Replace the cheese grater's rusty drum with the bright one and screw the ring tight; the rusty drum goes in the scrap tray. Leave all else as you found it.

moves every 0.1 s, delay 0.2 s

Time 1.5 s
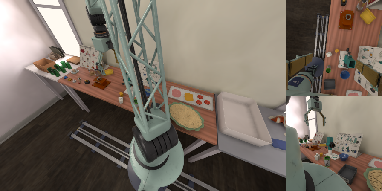C548 R436611425500600500542500591176e480451345

hold
B498500500
B492500500
B485500500
B477500500
B469499500
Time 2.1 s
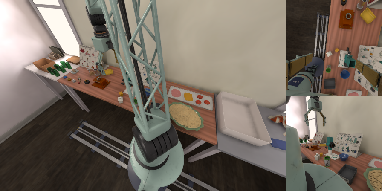C548 R436611425500600500542500591176e479451345

B462499500
B456500500
B451499501
B445499501
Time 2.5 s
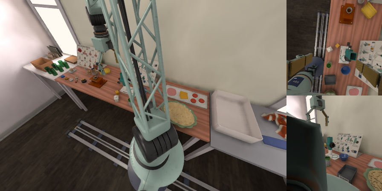C548 R436611425500600500542500591176e480451345

B441500500
B438499500
B435499500
B432499501
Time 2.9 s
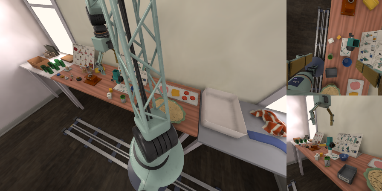C548 R436611425500600500542500591176e480451345

B431499501
B432499500
B433499500
B435499501
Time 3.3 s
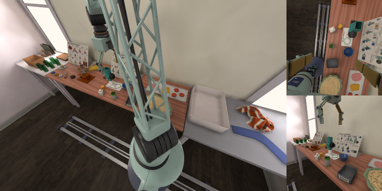C548 R436611425500600500542500591176e476451346

B437500501
B440500500
B445499500
B450499500
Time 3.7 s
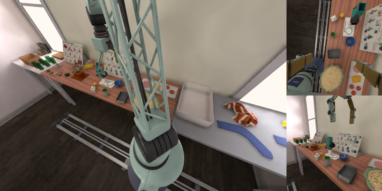C548 R436611425500600500542500591176e477451346

B456500500
B462500500
B469499500
B476499501
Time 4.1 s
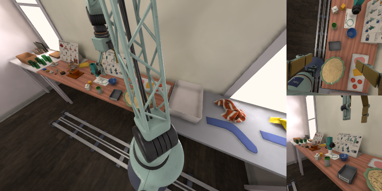C548 R436610425500600500542500591176e478451346

B483500501
B491501500
hold
hold
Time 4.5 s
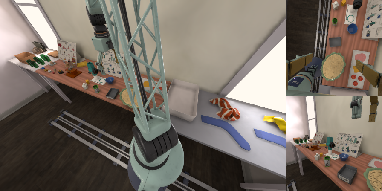C548 R435610425500600500542500591176e480451345

hold
hold
hold
hold
R496499504496507500460
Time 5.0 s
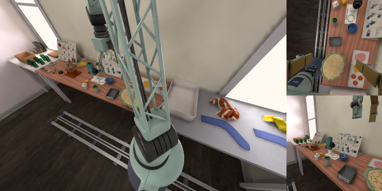C548 R436611425500600500542500591176e480451345

R491498509492516501460
R486499516487524501460
R483498518484531501500
R480498521482534501460
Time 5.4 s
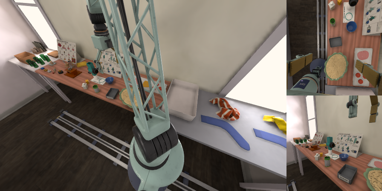C548 R432610428498599490560509579167e477455353

R480498521482535502460
R480498521482535502460
R480499521481535502463
R479501522480535501500
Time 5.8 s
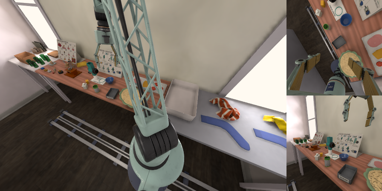C548 R424608437487594468591524535110e474466372

R479503522479535501500
R479506522479534500500
R480507521478533500500
R479508522476533499500
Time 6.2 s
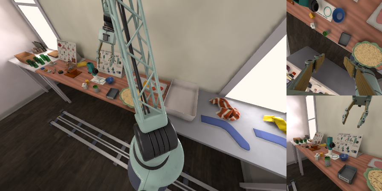C548 R416609445471584455596525486088e475476385

R479510522475533499500
R478512522475532499500
R479512522475531499500
R479513523474531499500
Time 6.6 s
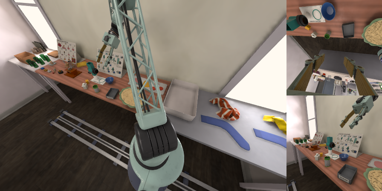C548 R405613455448567446574504433088e477494405

R479515522473531500500
R479517522472530500500
R479519523471529500500
R479520524471528501500
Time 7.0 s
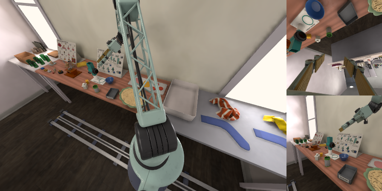C548 R396619464428548450539469413088e480507416

R480521524470528501500
R480523523470528502500
R480525522469528502500
R482527520469527503500
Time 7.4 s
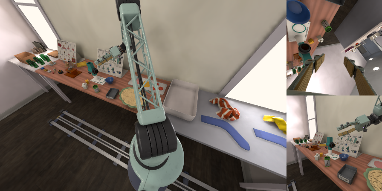C548 R387628474411529464507432427088e481519424

R485529518469526504500
R487531516469525506500
R488533514469525507500
R490536512469525508500
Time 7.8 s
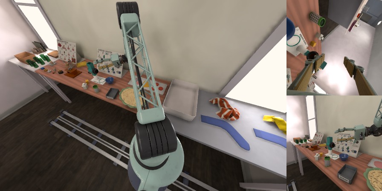C548 R380640482401512489492406466088e478530429

R492538510469525508500
R493539509469524509500
R493537508471523509500
R494531507476519507500
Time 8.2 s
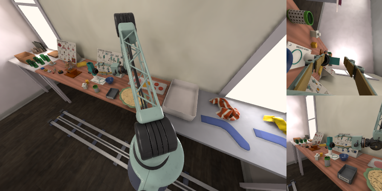C548 R377653486401503516498400508088e473539432

R496523504482514505500
R498513503490509502500
R499506501495505501500
hold
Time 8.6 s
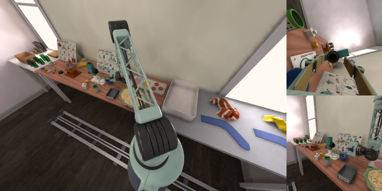C548 R374665489408502539514409539088e461548432

R500501500
hold
hold
R495501502495500502500
R488502506490500506500
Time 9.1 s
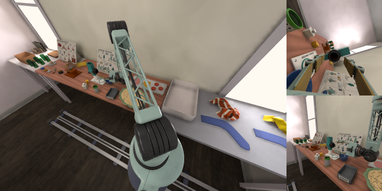C548 R374666489409502540515410540088e460548431

R478503510484501509500
R472502513481501510500
R473500512483501508500
R479501510487501506500
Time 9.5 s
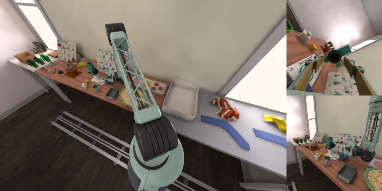C548 R368666492408500540524420555088e457551431

R487500505492501503500
R495500502496501501500
hold
R500500500
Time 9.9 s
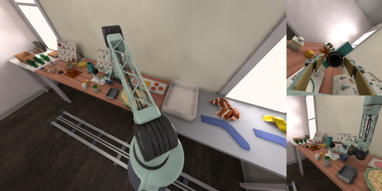C548 R360667496408500540530432567088e451554430

hold
hold
R500500501500500500460
R500500500500500500460
R500500500500500500460
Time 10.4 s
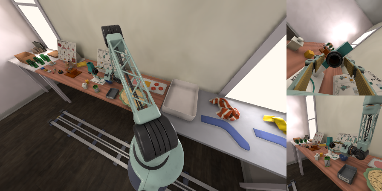C548 R360666496409500541530433568088e451553429

R500500500500500500460
R500500500500500500490
R500500500500500500490
R499500500502500499490
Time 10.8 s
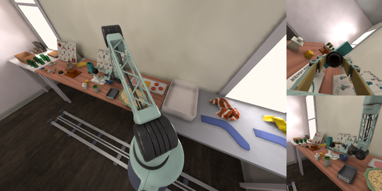C548 R360666496409500541530433568069e451553429

R499500500509500496500
R500500500518500492500
R500500501528500488500
R500500501535501485500
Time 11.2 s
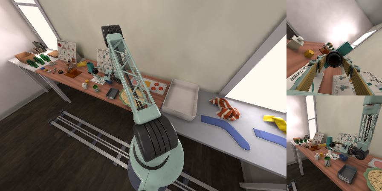C548 R360666496409500541527427562068e451553429

R500500501538501483500
R500500501539500483500
R500500501538500483500
R500500501538501483500
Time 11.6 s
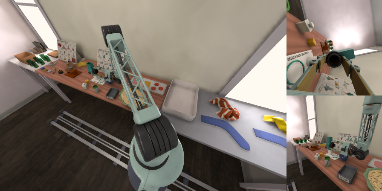C548 R360666496409500541507402517068e451553429

R500500501539501483500
R500500501539500483500
R500500501538500483500
R500500501538500483500
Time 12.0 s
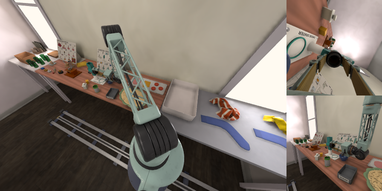C548 R360666496409500541482410461068e451553429

R500500501538500483500
R500500501538500483500
R500500500538500483500
R500500500538500483500
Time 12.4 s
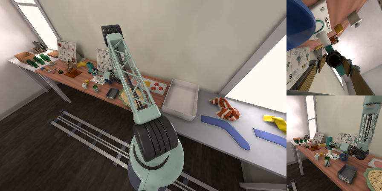C548 R360666496409500541464452420068e451553429

R500500500538500483500
R500500500538500483500
R500500500538500483500
R500500500538500483500
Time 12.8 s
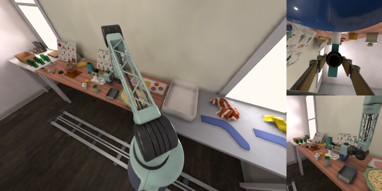C548 R360666496409500541459513410068e451553429

R500500500538500483500
R500500500538500483500
R500500500538500483500
R500500500537500483500
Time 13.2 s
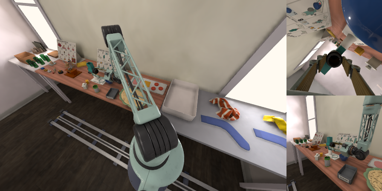C548 R360666496409500541468563429068e451553429

R500500500537500483500
R500500500538500483500
R500500500538500482500
R500500500537500483500
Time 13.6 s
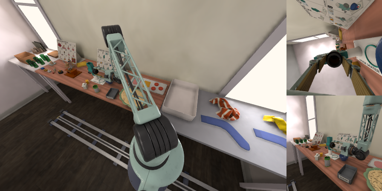C548 R360666496409500541492598483068e451554430

R500500500536500484500
R500500500530500486500
R500500500522500490500
R500500500513500494500
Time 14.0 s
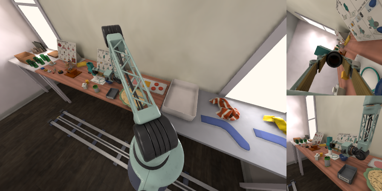C548 R361666496409500541517591537068e451553429

hold
hold
R500500500500501500513
hold
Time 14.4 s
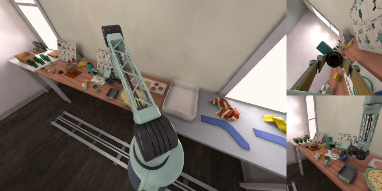C548 R361666496409500541523583551068e451553429

R500500500500500500500
hold
hold
hold
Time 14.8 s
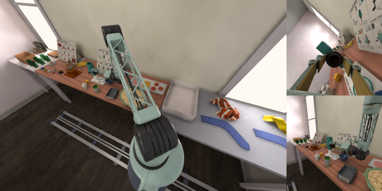C548 R361666496409500541523583551082e451553429

hold
R500500500494500503500
R500500500485500507500
R500500500475500511500
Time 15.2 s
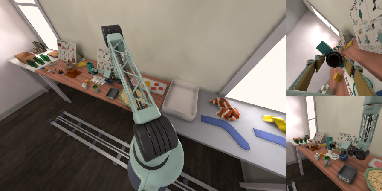C548 R361666496409500541522585548082e451553429

R500500500467500515500
R500500500464500516500
R500500500463500517500
R500499500463500517500
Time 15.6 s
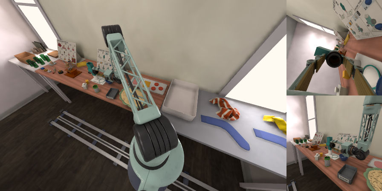C548 R361666495409500541503600506082e451553429

R500501500463500517500
R500500500463500517500
R500500500463500517500
R500500500463500517500
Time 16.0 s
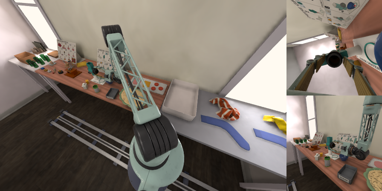C548 R361666496409500541478585452082e451553429

R500500500463500517500
R500500500463500517500
R500500500469500514500
R500500500478500510500
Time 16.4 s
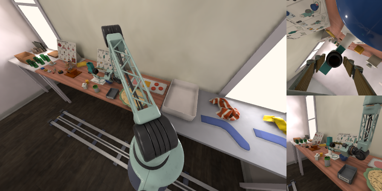C548 R361666496409500541462539416082e451553429

R500500500488500506500
R500500500496500502500
hold
hold
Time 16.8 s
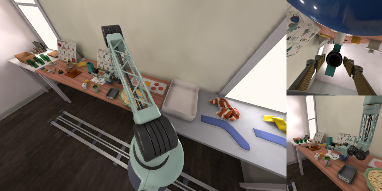C548 R361666496409500541459515410082e451553429

R500500500500500500460
R500500500500500500460
R500500500500500500460
R500500500500500500460
R500500500500500500490
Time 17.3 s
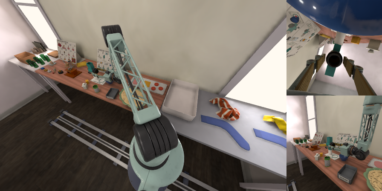C548 R361666496409500541459516410074e451553429

R500500500500500500490
R500500500503500498490
R501500500511500495500
R501500500520500491500
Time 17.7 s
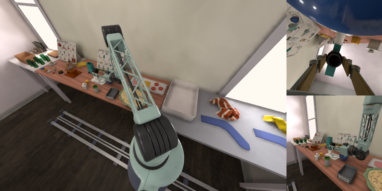C548 R361666495409500541459516410068e451553429

R501500500529500487500
R501500500534500484500
R501500500537500483500
R502500500537500483500
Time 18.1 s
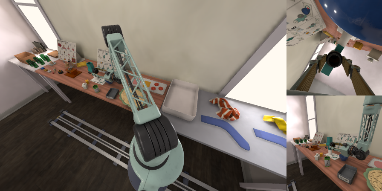C548 R361666495409500541465552422068e451553429

R502500500536500483500
R501500500537501484500
R501500500537501484500
R501500500537500483500
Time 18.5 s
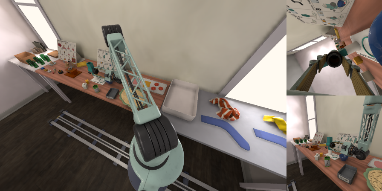C548 R361666495409500541484591463068e451553430

R501500500537500483500
R502500500536500484500
R501500500533500485500
R502500500528500487500
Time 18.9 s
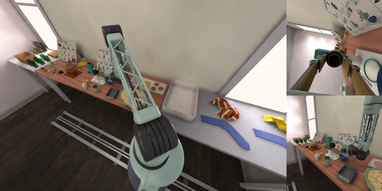C548 R361666495409500541508598517068e451553430

R503500499518501492500
R504499498509501496500
hold
hold
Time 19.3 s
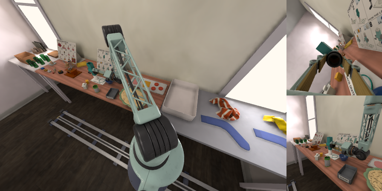C548 R362666495409500541522584549068e452553430

R500501501500499500500
hold
R500500500
hold
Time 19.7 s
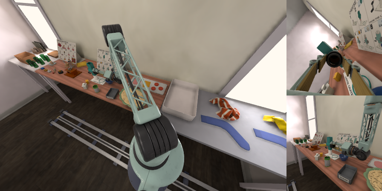C548 R362666495409500541523583551068e452553430

hold
R510500496499500498500
R521500492498500495500
R533498490496499489500
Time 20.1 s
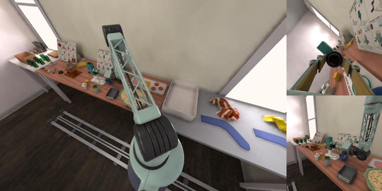C548 R363666495409500541523583551068e453552430

R538497491493497482500
R540496493491496476500
R539495495490496473500
R539495496489496471500
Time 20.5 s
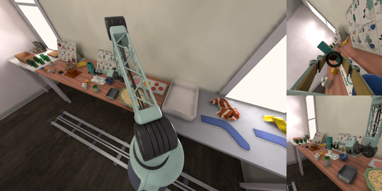C548 R377666491410519540537580546068e464533426

R540495495489496470500
R537495497490497472500
R533496498492498475500
R528496498493498479500
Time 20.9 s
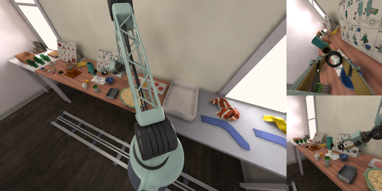C548 R393664489422555530563567539068e473508415

R524496498494498482500
R522497499495499483500
R520497500496499485500
R519497499496499486500
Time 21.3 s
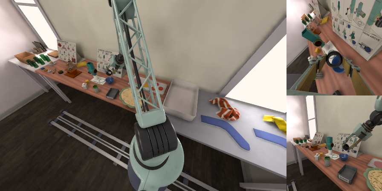C548 R404663487438575522577553535068e474499409

R518497500496499487500
R517498499496499487500
R517499499496499487500
R518500499496499486500
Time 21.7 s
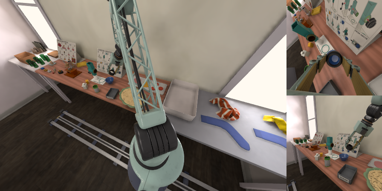C548 R413662487455588516586538534068e473494404

R520501499496499486500
R522504498495498484500
R523507499495498483500
R525519499495499482500
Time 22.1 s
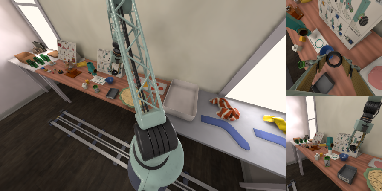C548 R420662486469594511590526534068e472494403

R527535498494499481500
R521549499496499484500
R511555501
R503550500501500496500
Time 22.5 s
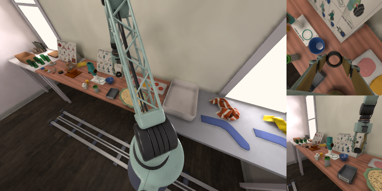C548 R432672485494600500594505535068e465505410

R500539500
R500525500
R500515500
R500507500
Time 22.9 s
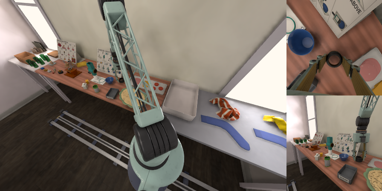C548 R433691485500600500594500535068e461516416

hold
hold
R499500500
hold
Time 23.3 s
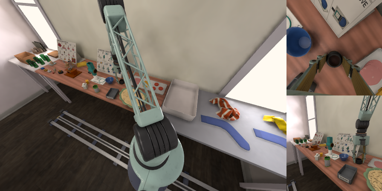C548 R433694485500600500594500535068e460517417

hold
R500500500500500500514
hold
hold
hold
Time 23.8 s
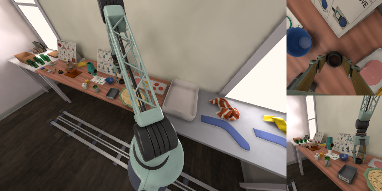C548 R433694485500600500594500535068e460517417

hold
hold
R500498500
R500488500
R500475500
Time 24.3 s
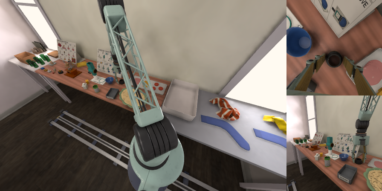C548 R433694485500600500594500535083e460517416

R500459500
R498451500499500502500
R489447501499503508500
R480452501499505514500
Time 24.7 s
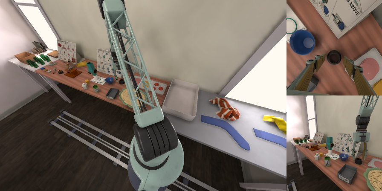C548 R433684485500600501594500535083e462510412

R475467502500507518500
R472482502500508520500
R473493503499507520500
R475497503500507520500
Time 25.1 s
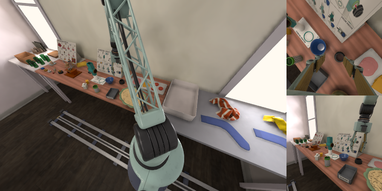C548 R424664486480598503594519527082e470497405

R476499503500507520500
R476501503500507520500
R476503503500506519500
R477504503501507519500
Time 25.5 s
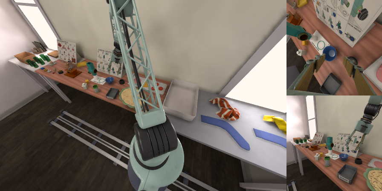C548 R413662487456589506589543518082e474498408

R476504502501507520500
R475503503501507521500
R473503503501507521500
R470504503501509523500
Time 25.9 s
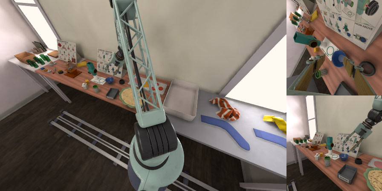C548 R403663488435575512576564510082e476504413

R467505503501510526500
R466505505501510528500
R465505505502511529500
R464505504502511529500
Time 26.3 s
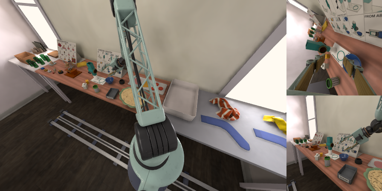C548 R389664489417551522553585502083e473518421

R463505504502511528500
R464505507502510525500
R464505508503507521500
R470503508503505515500
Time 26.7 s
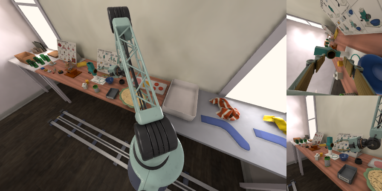C548 R374666491408517536518598498082e460541429

R479502507502503508500
R487501505501501504500
R494502503
R498502501
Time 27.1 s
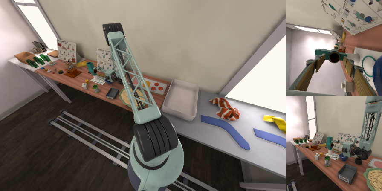C548 R362666494409501541501600500083e452552430

hold
hold
R500501501
R500502501
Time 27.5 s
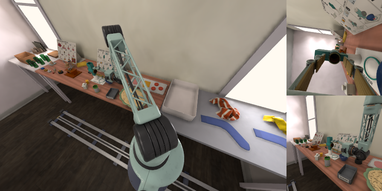C548 R361667495409500541500600500082e451553430

R500502501
hold
hold
R501500500500500500460
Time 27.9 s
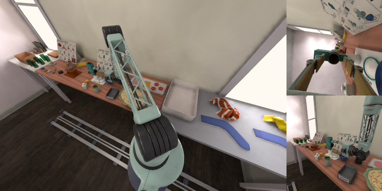C548 R361667495409500541500600500083e451554430

hold
R500500500
hold
hold
hold
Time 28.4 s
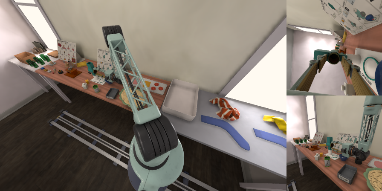C548 R361667495409500541500600500061e451554430

hold
hold
R505501498
R515500494499500499500
R526499489499500498500
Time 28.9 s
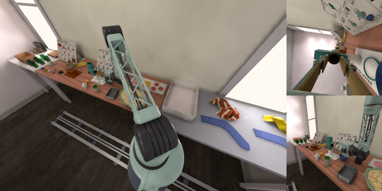C548 R361667495409499541500600500051e452554430

R533499486499500497500
R536498484499500497500
R536498484498500497500
R535494482498498493500
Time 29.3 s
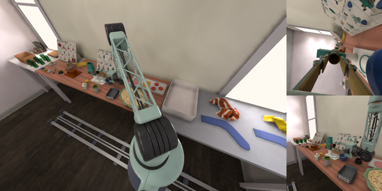C548 R373666490409502541502600500051e460549431

R533488478497496487500
R531483475496494482500
R526482474495494479500
R522483475495493479500
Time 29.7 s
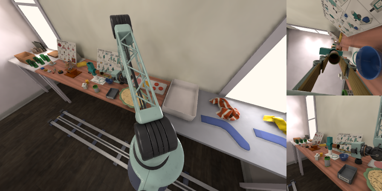C548 R387663481409515540515599496051e471530427

R519483476495494479500
R520483476495494478500
R518483475495494477500
R518483474494494476500
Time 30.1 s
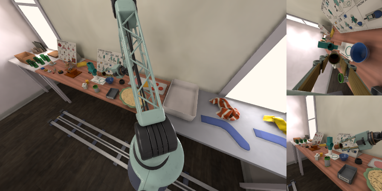C548 R396657472414539532539592493051e476509417

R517483473494494475500
R516484475495495477500
R513487480496496480500
R510491483496496483500
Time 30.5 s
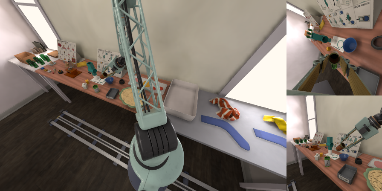C548 R404649460432570520570571492051e477481392

R508493485497496485500
R507493486498497486500
R505494487498497487500
R505495487497497488500
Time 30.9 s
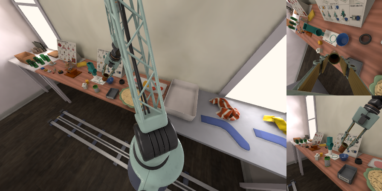C548 R409646452449585513585552493051e474473381

R505496487497498488500
R505496487498498488500
R505497486498497487500
R506502485497497486500
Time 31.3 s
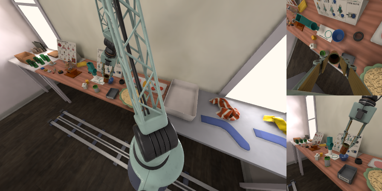C548 R411644446464593508593536494051e470470375

R506505484497497485500
R506513483497496484500
R506530482497496483500
R505542485497497485500
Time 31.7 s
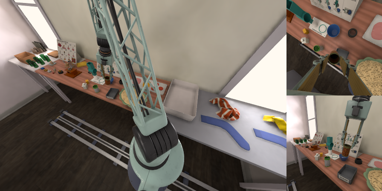C548 R414645440483598504598517498051e463470372

R502542491499498491500
R501532496
R500517499
R500506499
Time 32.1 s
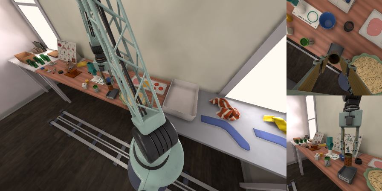C548 R416659435500600500600500501051e453479377

hold
hold
R500499501
hold
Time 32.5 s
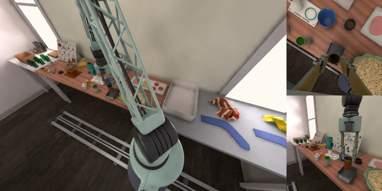C548 R415664434500600500600500502051e451481379

hold
R500509500
R500518500
R500524500
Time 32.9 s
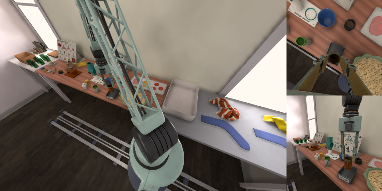C548 R415664434500600500600500502051e451482380

R500523499
R500517500
R500511500
hold
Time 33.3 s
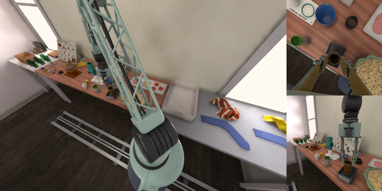C548 R415674434500600500600500502051e448488385

R500501500
hold
hold
R500500500500500499521
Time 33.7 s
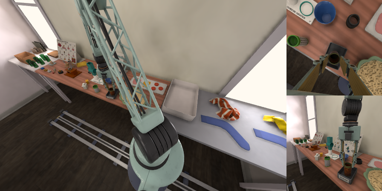C548 R415676434500600500600500502051e447488386

hold
hold
hold
hold
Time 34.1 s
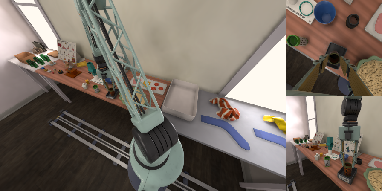C548 R415676434500600500600500502064e447488385

hold
R500498500
R500490500
R497480501
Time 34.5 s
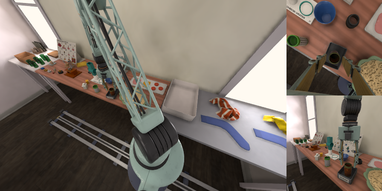C548 R415676434500600500600500502072e447488385

R483475505500497500500
R466478509499493500500
R453487512499490500500
R446495514500489500500
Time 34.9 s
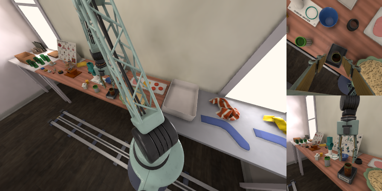C548 R408666437500600500600500506072e446485381

R442500515500489500500
R442501515500488501500
R444501515501488502500
R448502514501489502500
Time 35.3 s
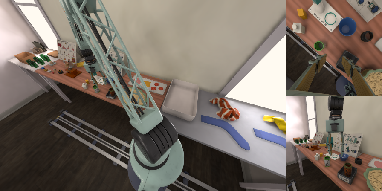C548 R385665443502600499597499523072e434493381

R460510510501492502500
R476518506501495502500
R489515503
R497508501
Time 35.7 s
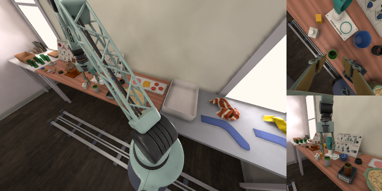C548 R369667447502600499594499534072e426501383

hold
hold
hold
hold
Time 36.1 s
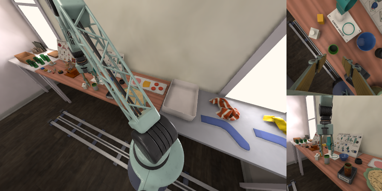C548 R367670447500600500594500535072e424504384

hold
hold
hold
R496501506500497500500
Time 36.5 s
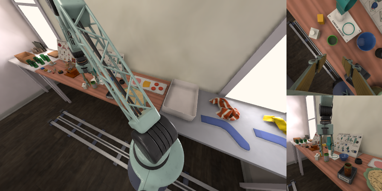C548 R367670447500600500594500535072e424504384

R491501513500493500500
R486502520500489500500
R482501525500486500500
R483502524500487500500
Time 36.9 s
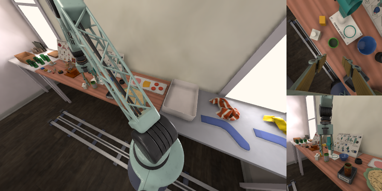C548 R363670452500600500590500544072e422508386

R487502518500490500500
R493501510501494501500
R496500505501497501500
hold
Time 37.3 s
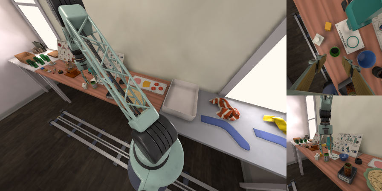C548 R358671460501600499582500557072e420515390

hold
R500500500
hold
R500501501
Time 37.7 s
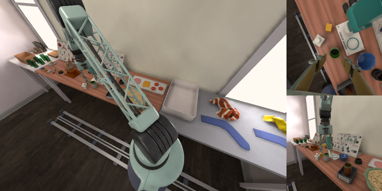C548 R357671461500600500581500558072e420515390

R497501506
R493503511501499500500
R493511510
R496517506
R498519503
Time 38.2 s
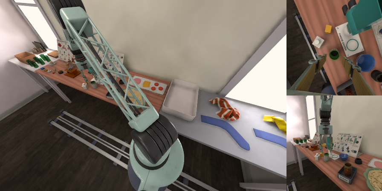C548 R356672464500600500581500559072e418519392

R500517501
R500511500
R500506500
R500502500
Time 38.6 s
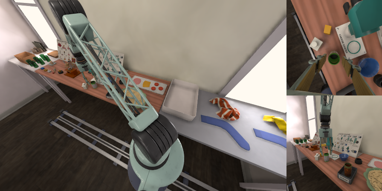C548 R355679465500600500581500559072e417524394

hold
hold
R500500500500500500470
hold
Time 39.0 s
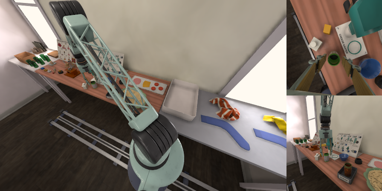C548 R355680465500600500581500559072e417524394

hold
hold
hold
hold
hold
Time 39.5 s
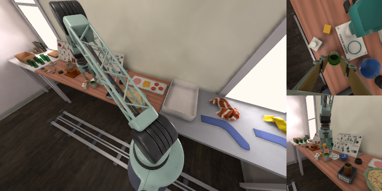C548 R355680465500600500581500559051e417524394

hold
R500494500
R500483499
R501468500500501501500
R502453501500501502500
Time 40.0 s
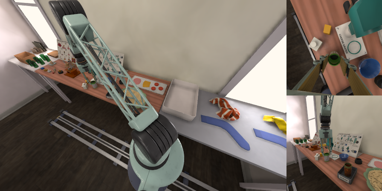C548 R355677465500600500581500559050e418522393

R507448505499504507500
R514453510497508515500
R520467514496510521500
R521480514496510522500
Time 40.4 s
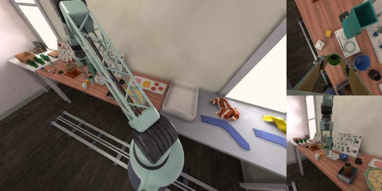C548 R358658467489599501584508553050e428507390

R519491513496510521500
R517497511497510518500
R515500511498509517500
R514502509498509516500
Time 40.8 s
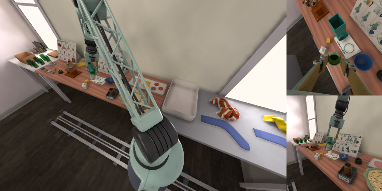C548 R365652471463593500585533542050e442499393

R514504509498508516500
R514504508498508516500
R513506508498508516500
R513506507497508516500
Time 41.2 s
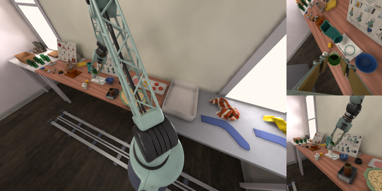C548 R371653475441580505578556529050e456497400

R512508507497509517500
R513508508498510519500
R513509509498511521500
R513511509497512524500
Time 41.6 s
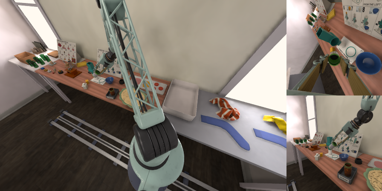C548 R376656478424564512565574517050e464503408

R512512509497512526500
R511513509498513527500
R508513509498513527500
R503514509498513527500
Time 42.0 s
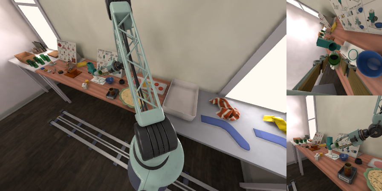C548 R381660482410535525537593504050e470520421

R494513510499511523500
R484510512500507518500
R482506509501504511500
R489504504
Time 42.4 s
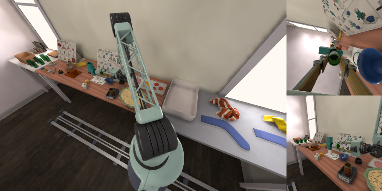C548 R380665487408507539507600498050e465543431

R495500500
R498500499499500500500
hold
hold
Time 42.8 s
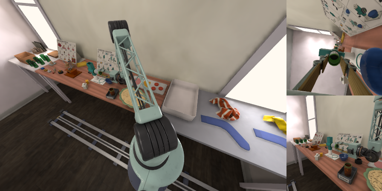C548 R377666489409503541503600499050e462548432

hold
R498500500
R496500502
R494500503
R494500503
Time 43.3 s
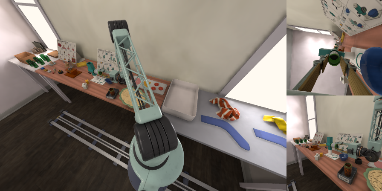C548 R376666488409503540503600498050e461548432

R494500502
R495500502
R496500501
hold
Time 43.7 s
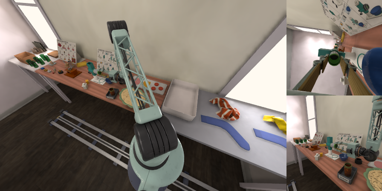C548 R374666490409503540502600498050e460548431

hold
hold
R491501504501500501500
R481501508501500502500
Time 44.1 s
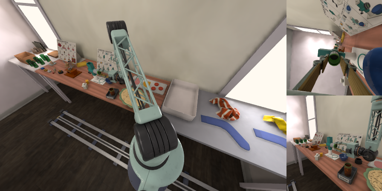C548 R373666490409503541503600498050e459548431

R475502510501500503500
R477501510
R482501508500500501500
R489500505
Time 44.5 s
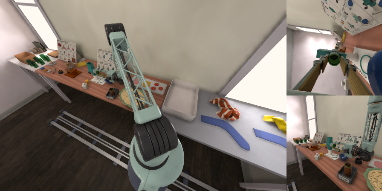C548 R365666493409500540499600500050e453553430

R495500502
hold
hold
hold
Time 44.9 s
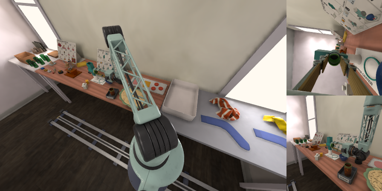C548 R361667495409499540499600500050e451554430

R500500499500500500537
hold
hold
hold
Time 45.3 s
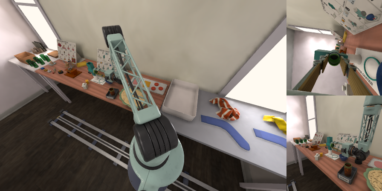C548 R361667495409499541499600500054e451554430

R500500501
hold
R505500498
R514500493500500498500
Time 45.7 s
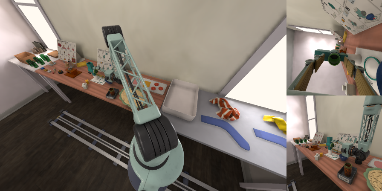C548 R361667495409499541499600500088e451554430

R525500490499499494500
R535499489498496489500
R538497490498493483500
R537496493499490477500
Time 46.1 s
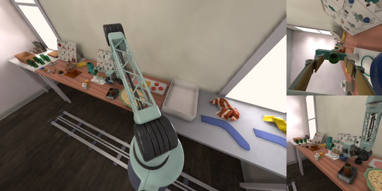C548 R369667492409505540505600499088e459546430

R535496495499489474500
R535496497498488472500
R536496497498488471500
R536495498498489471500
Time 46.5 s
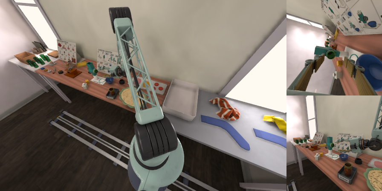C548 R384665489410533529535594501088e473524424

R535496498498490473500
R532496498499491475500
R528496499499492477500
R525496499499493478500
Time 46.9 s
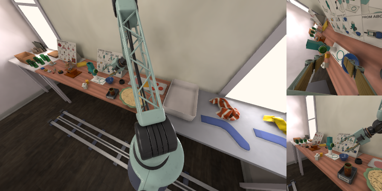C548 R397664488422561517562578506088e477510417

R524497499500493479500
R523497499500493481500
R523497499499493481500
R524498499499493481500
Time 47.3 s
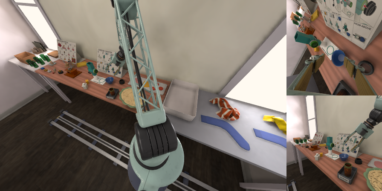C548 R410662487444583508583554515088e477499409

R524500499500493480500
R525503499500493480500
R526508498500493479500
R527515499500493478500
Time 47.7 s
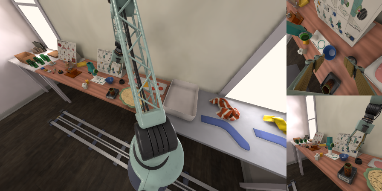C548 R419662486463593503591535523088e474497406

R525529499500493479500
R521541500500494482500
R512543500500496488500
R504532500
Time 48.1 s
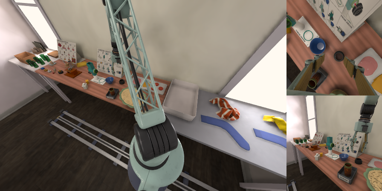C548 R431671485493600500594507534088e465504409

R501518500
R500509500
hold
hold
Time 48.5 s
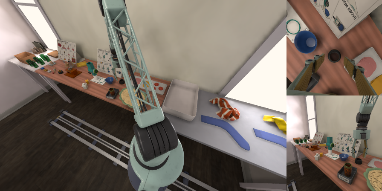C548 R433683485500600499593500536088e462510412

hold
R500501500
R500511501
R500521501500501500500
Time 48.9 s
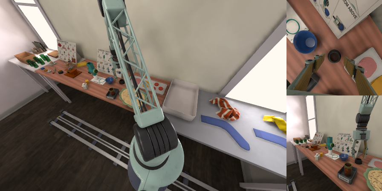C548 R433683485500600500593500536088e462510412

R500526501
R500522501
R500514500
R500507500
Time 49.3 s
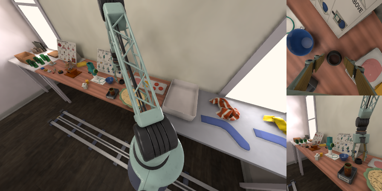C548 R433692486500600500594500535088e461516416

R500501500
R500500500
hold
hold
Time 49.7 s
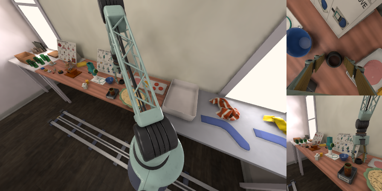C548 R433694485500600500594500535088e460518417

R500500500500500500460
R500500500500500500460
R500500500500500500460
R500500500500500500460
R500500500500500500460
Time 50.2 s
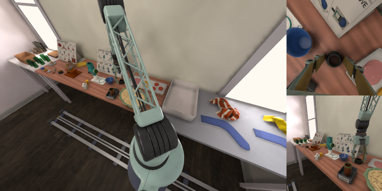C548 R433694485500600500594500535080e460518417

R500500500500500500490
R500498500500500500490
R500489500500500500490
R500477500
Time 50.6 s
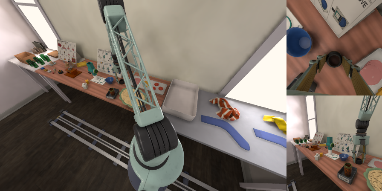C548 R433694485500600500594500535068e460517417

R500461500
R498451500500500501500
R490447501502501507500
R481451501503501513500
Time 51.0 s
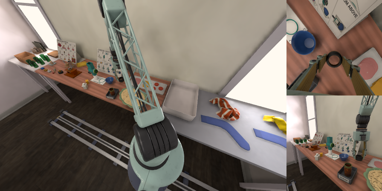C548 R433679486499600501594500535068e463507411

R477467501504501516500
R476482502505501517500
R478492502505502517500
R481495501504502516500
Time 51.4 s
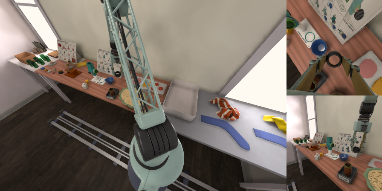C548 R424664486480598508593516534068e469495403

R483498501504501515500
R483501502504501514500
R484501502504501513500
R485502502504501513500
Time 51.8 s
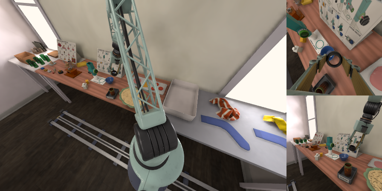C548 R416662486461591515589533533068e472494403

R485503501504501512500
R484502501504501513500
R482503501505501514500
R481503502505501515500
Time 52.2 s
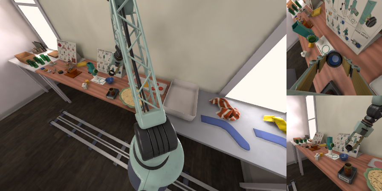C548 R409663487447582520583545534068e474496406

R478503502506502517500
R476504502506502519500
R471505503508502523500
R466505503509502526500
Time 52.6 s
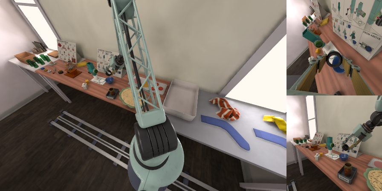C548 R399664487431566528572560536068e474503411

R464505504510503528500
R465504504510503529500
R466505504510503528500
R466505503510503527500
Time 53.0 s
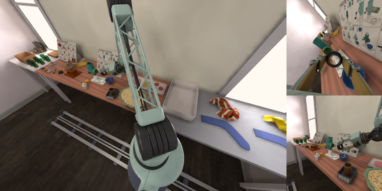C548 R384665489414534537548577542068e468523423

R469504504508503522500
R472503507506502516500
R480502505504501509500
R490503503
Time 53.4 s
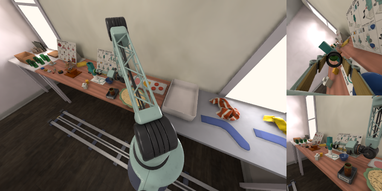C548 R372666490409506542528583549068e460544429

hold
hold
hold
hold
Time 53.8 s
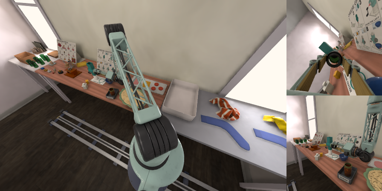C548 R368666492409500542524583551068e455552431

R492500503
R486500507500499500500
R485501508
R489501506
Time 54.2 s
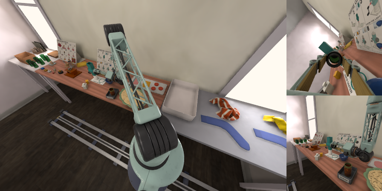C548 R365666493409500541523583551068e453552430

R491500504
R493500503498501501500
R496500501491500504500
R497500501483500508500
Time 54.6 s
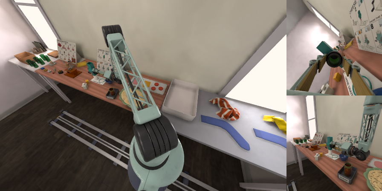C548 R361666495409500542523583551068e451553430

R497501501474500513500
R497501501466500516500
R497501501463500518500
R498501501462500518500
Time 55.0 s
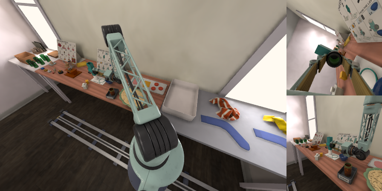C548 R361666495409500542511597523068e451553429

R498501501462500518500
R497501501462500518500
R497501501462500518500
R497501501462500517500
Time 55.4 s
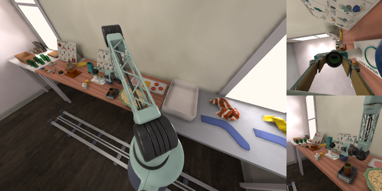C548 R361666495409500542485593467068e451553430

R498501501461500517500
R498501500461500518500
R498501500461500518500
R498501500462499517500
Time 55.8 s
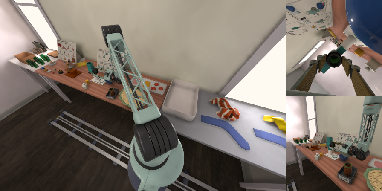C548 R361666495409499542463547420068e451553429

R498501500462499517500
R498501500462499517500
R498501500461500517500
R498501500461499517500
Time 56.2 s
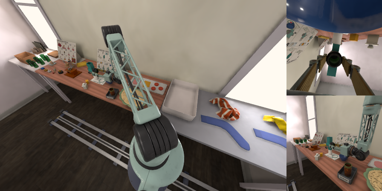C548 R361666495409499542458487410068e450554429

R498501500461499518500
R498501500462499518500
R498501500462499517500
R498501500462499517500
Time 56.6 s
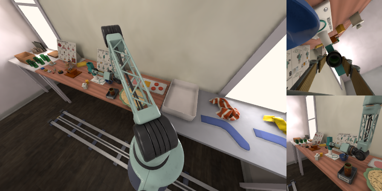C548 R361666495409500542468437430068e450553429

R498501500461499518500
R498501499461500518500
R498501500462500518500
R498501500462499518500
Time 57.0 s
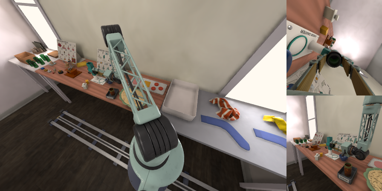C548 R360666495409501542492402484068e450552429

R498501500462499519500
R498501500463500518500
R498501500464500518500
R498501500470500515500
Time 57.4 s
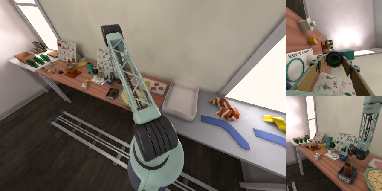C548 R360666495409501542515407533068e450553429

R498501500478500511500
R498501500487500507500
hold
hold
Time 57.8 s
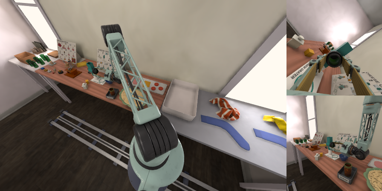C548 R360666496409501542530432567068e450552429

R498501500500500501514
hold
hold
hold
hold
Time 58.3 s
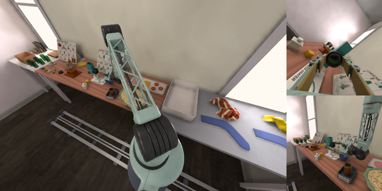C548 R360666496409501542531433568071e450553429

hold
hold
R500500500505500498500
R500500500513500494500
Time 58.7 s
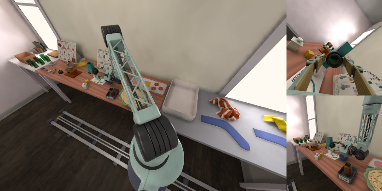C548 R360666496409500542531433567082e450553429

R500500500523500489500
R500500500532500486500
R500500500536500484500
R500501500536500483500
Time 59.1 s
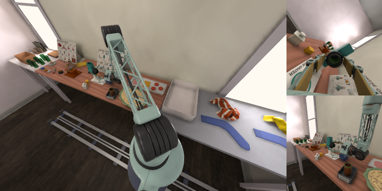C548 R360666496409500542522415548082e450553429

R500499500536500483500
R500500500536500484500
R500500500536500484500
R500500500536500483500
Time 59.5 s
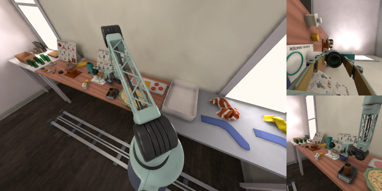C548 R360666496409500542501400502082e450553429

R500500500536500483500
R500500500536500483500
R500501500536500484500
R500500500535500484500
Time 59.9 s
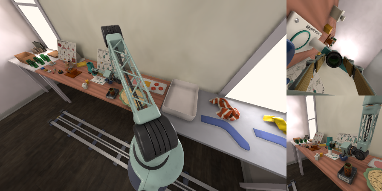C548 R360667496409500542475420445082e450553429

R500500500532500485500
R500499500524500489500
R500500500515500493500
R500501500507500497500
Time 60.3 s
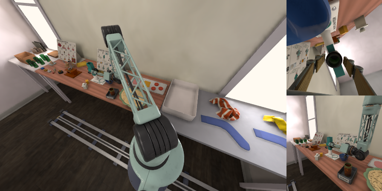C548 R360666496409500541462459417082e450554429

hold
hold
hold
R500500500500500500460
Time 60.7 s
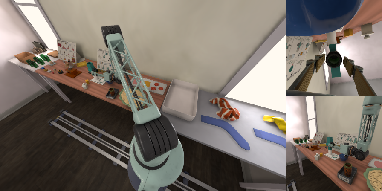C548 R360667496409500542460474412082e450554429

R500500500500500500460
R500500500500500500460
R500500500500500500460
R500500500500500500490
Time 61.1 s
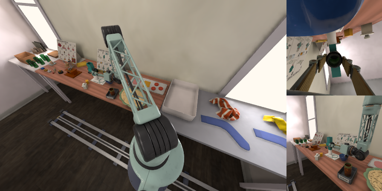C548 R360667496409500542460474412069e450554429

R500500500500500500490
R500500500497500501490
R500500500490500505500
R500500500481500509500
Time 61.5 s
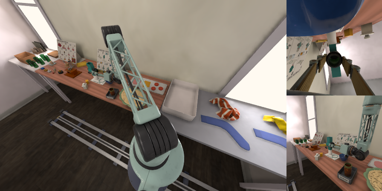C548 R360667496409500542460473412068e450554429

R500500500472500513500
R499500500465500516500
R499500500463500517500
R500500500463500517500
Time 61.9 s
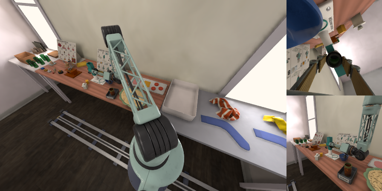C548 R360667496409500542469434432068e450553429

R500500500463500517500
R500500500462500518500
R500500500462500518500
R500500500464500517500
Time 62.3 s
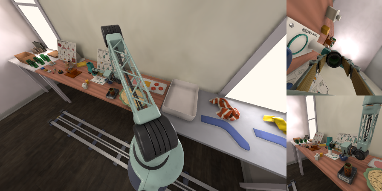C548 R360666496409500541490403479068e450553429

R500500500469500515500
R500501500474500512500
R500501500480500510500
R500501500485500507500
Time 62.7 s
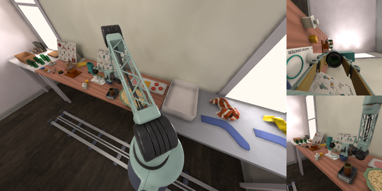C548 R360666496409500541510403522068e450553429

R500501500487500506500
R499501500490500505500
R499501499494500503500
R499501498495500503500
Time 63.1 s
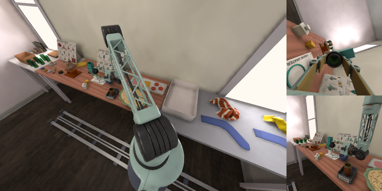C548 R360666496409500541519411542068e450553429

hold
hold
R499501498495500503521
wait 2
R499501499
hold
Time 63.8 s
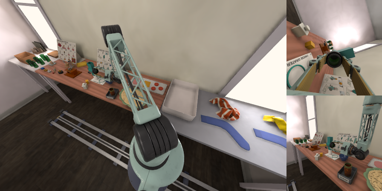C548 R360666496409500541519412543074e450553429

hold
R504499498499500499500
R513499494499500498500
R524495489498500496500
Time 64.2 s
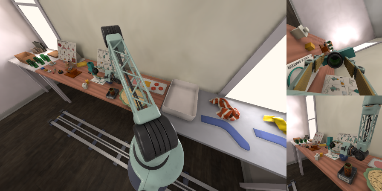C548 R360667496409500542521414546090e450554429

R534488486497500493500
R537479484496499491500
R531478486496498491500
R521482491497499493500
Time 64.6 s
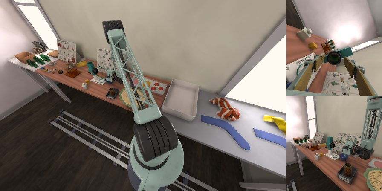C548 R371663490410508543516414548090e459539427

R511489495499499496500
hold
R501500501500499499500
hold
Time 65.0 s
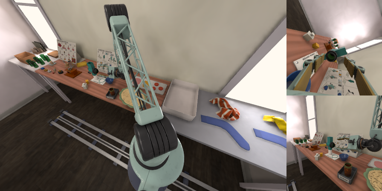C548 R379657487411516542508415551090e464529424

hold
hold
hold
hold
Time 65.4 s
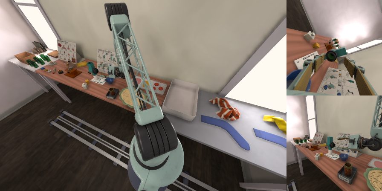C548 R379657487410517541507415551090e464528424

hold
hold
hold
hold
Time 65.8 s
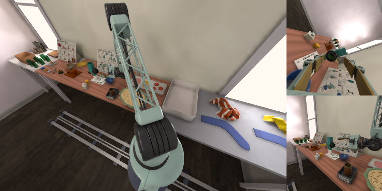C548 R379657487410517541507415551090e464528424

hold
hold
hold
hold
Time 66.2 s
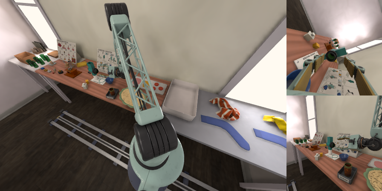C548 R379657487410517541507415551090e464528424

done
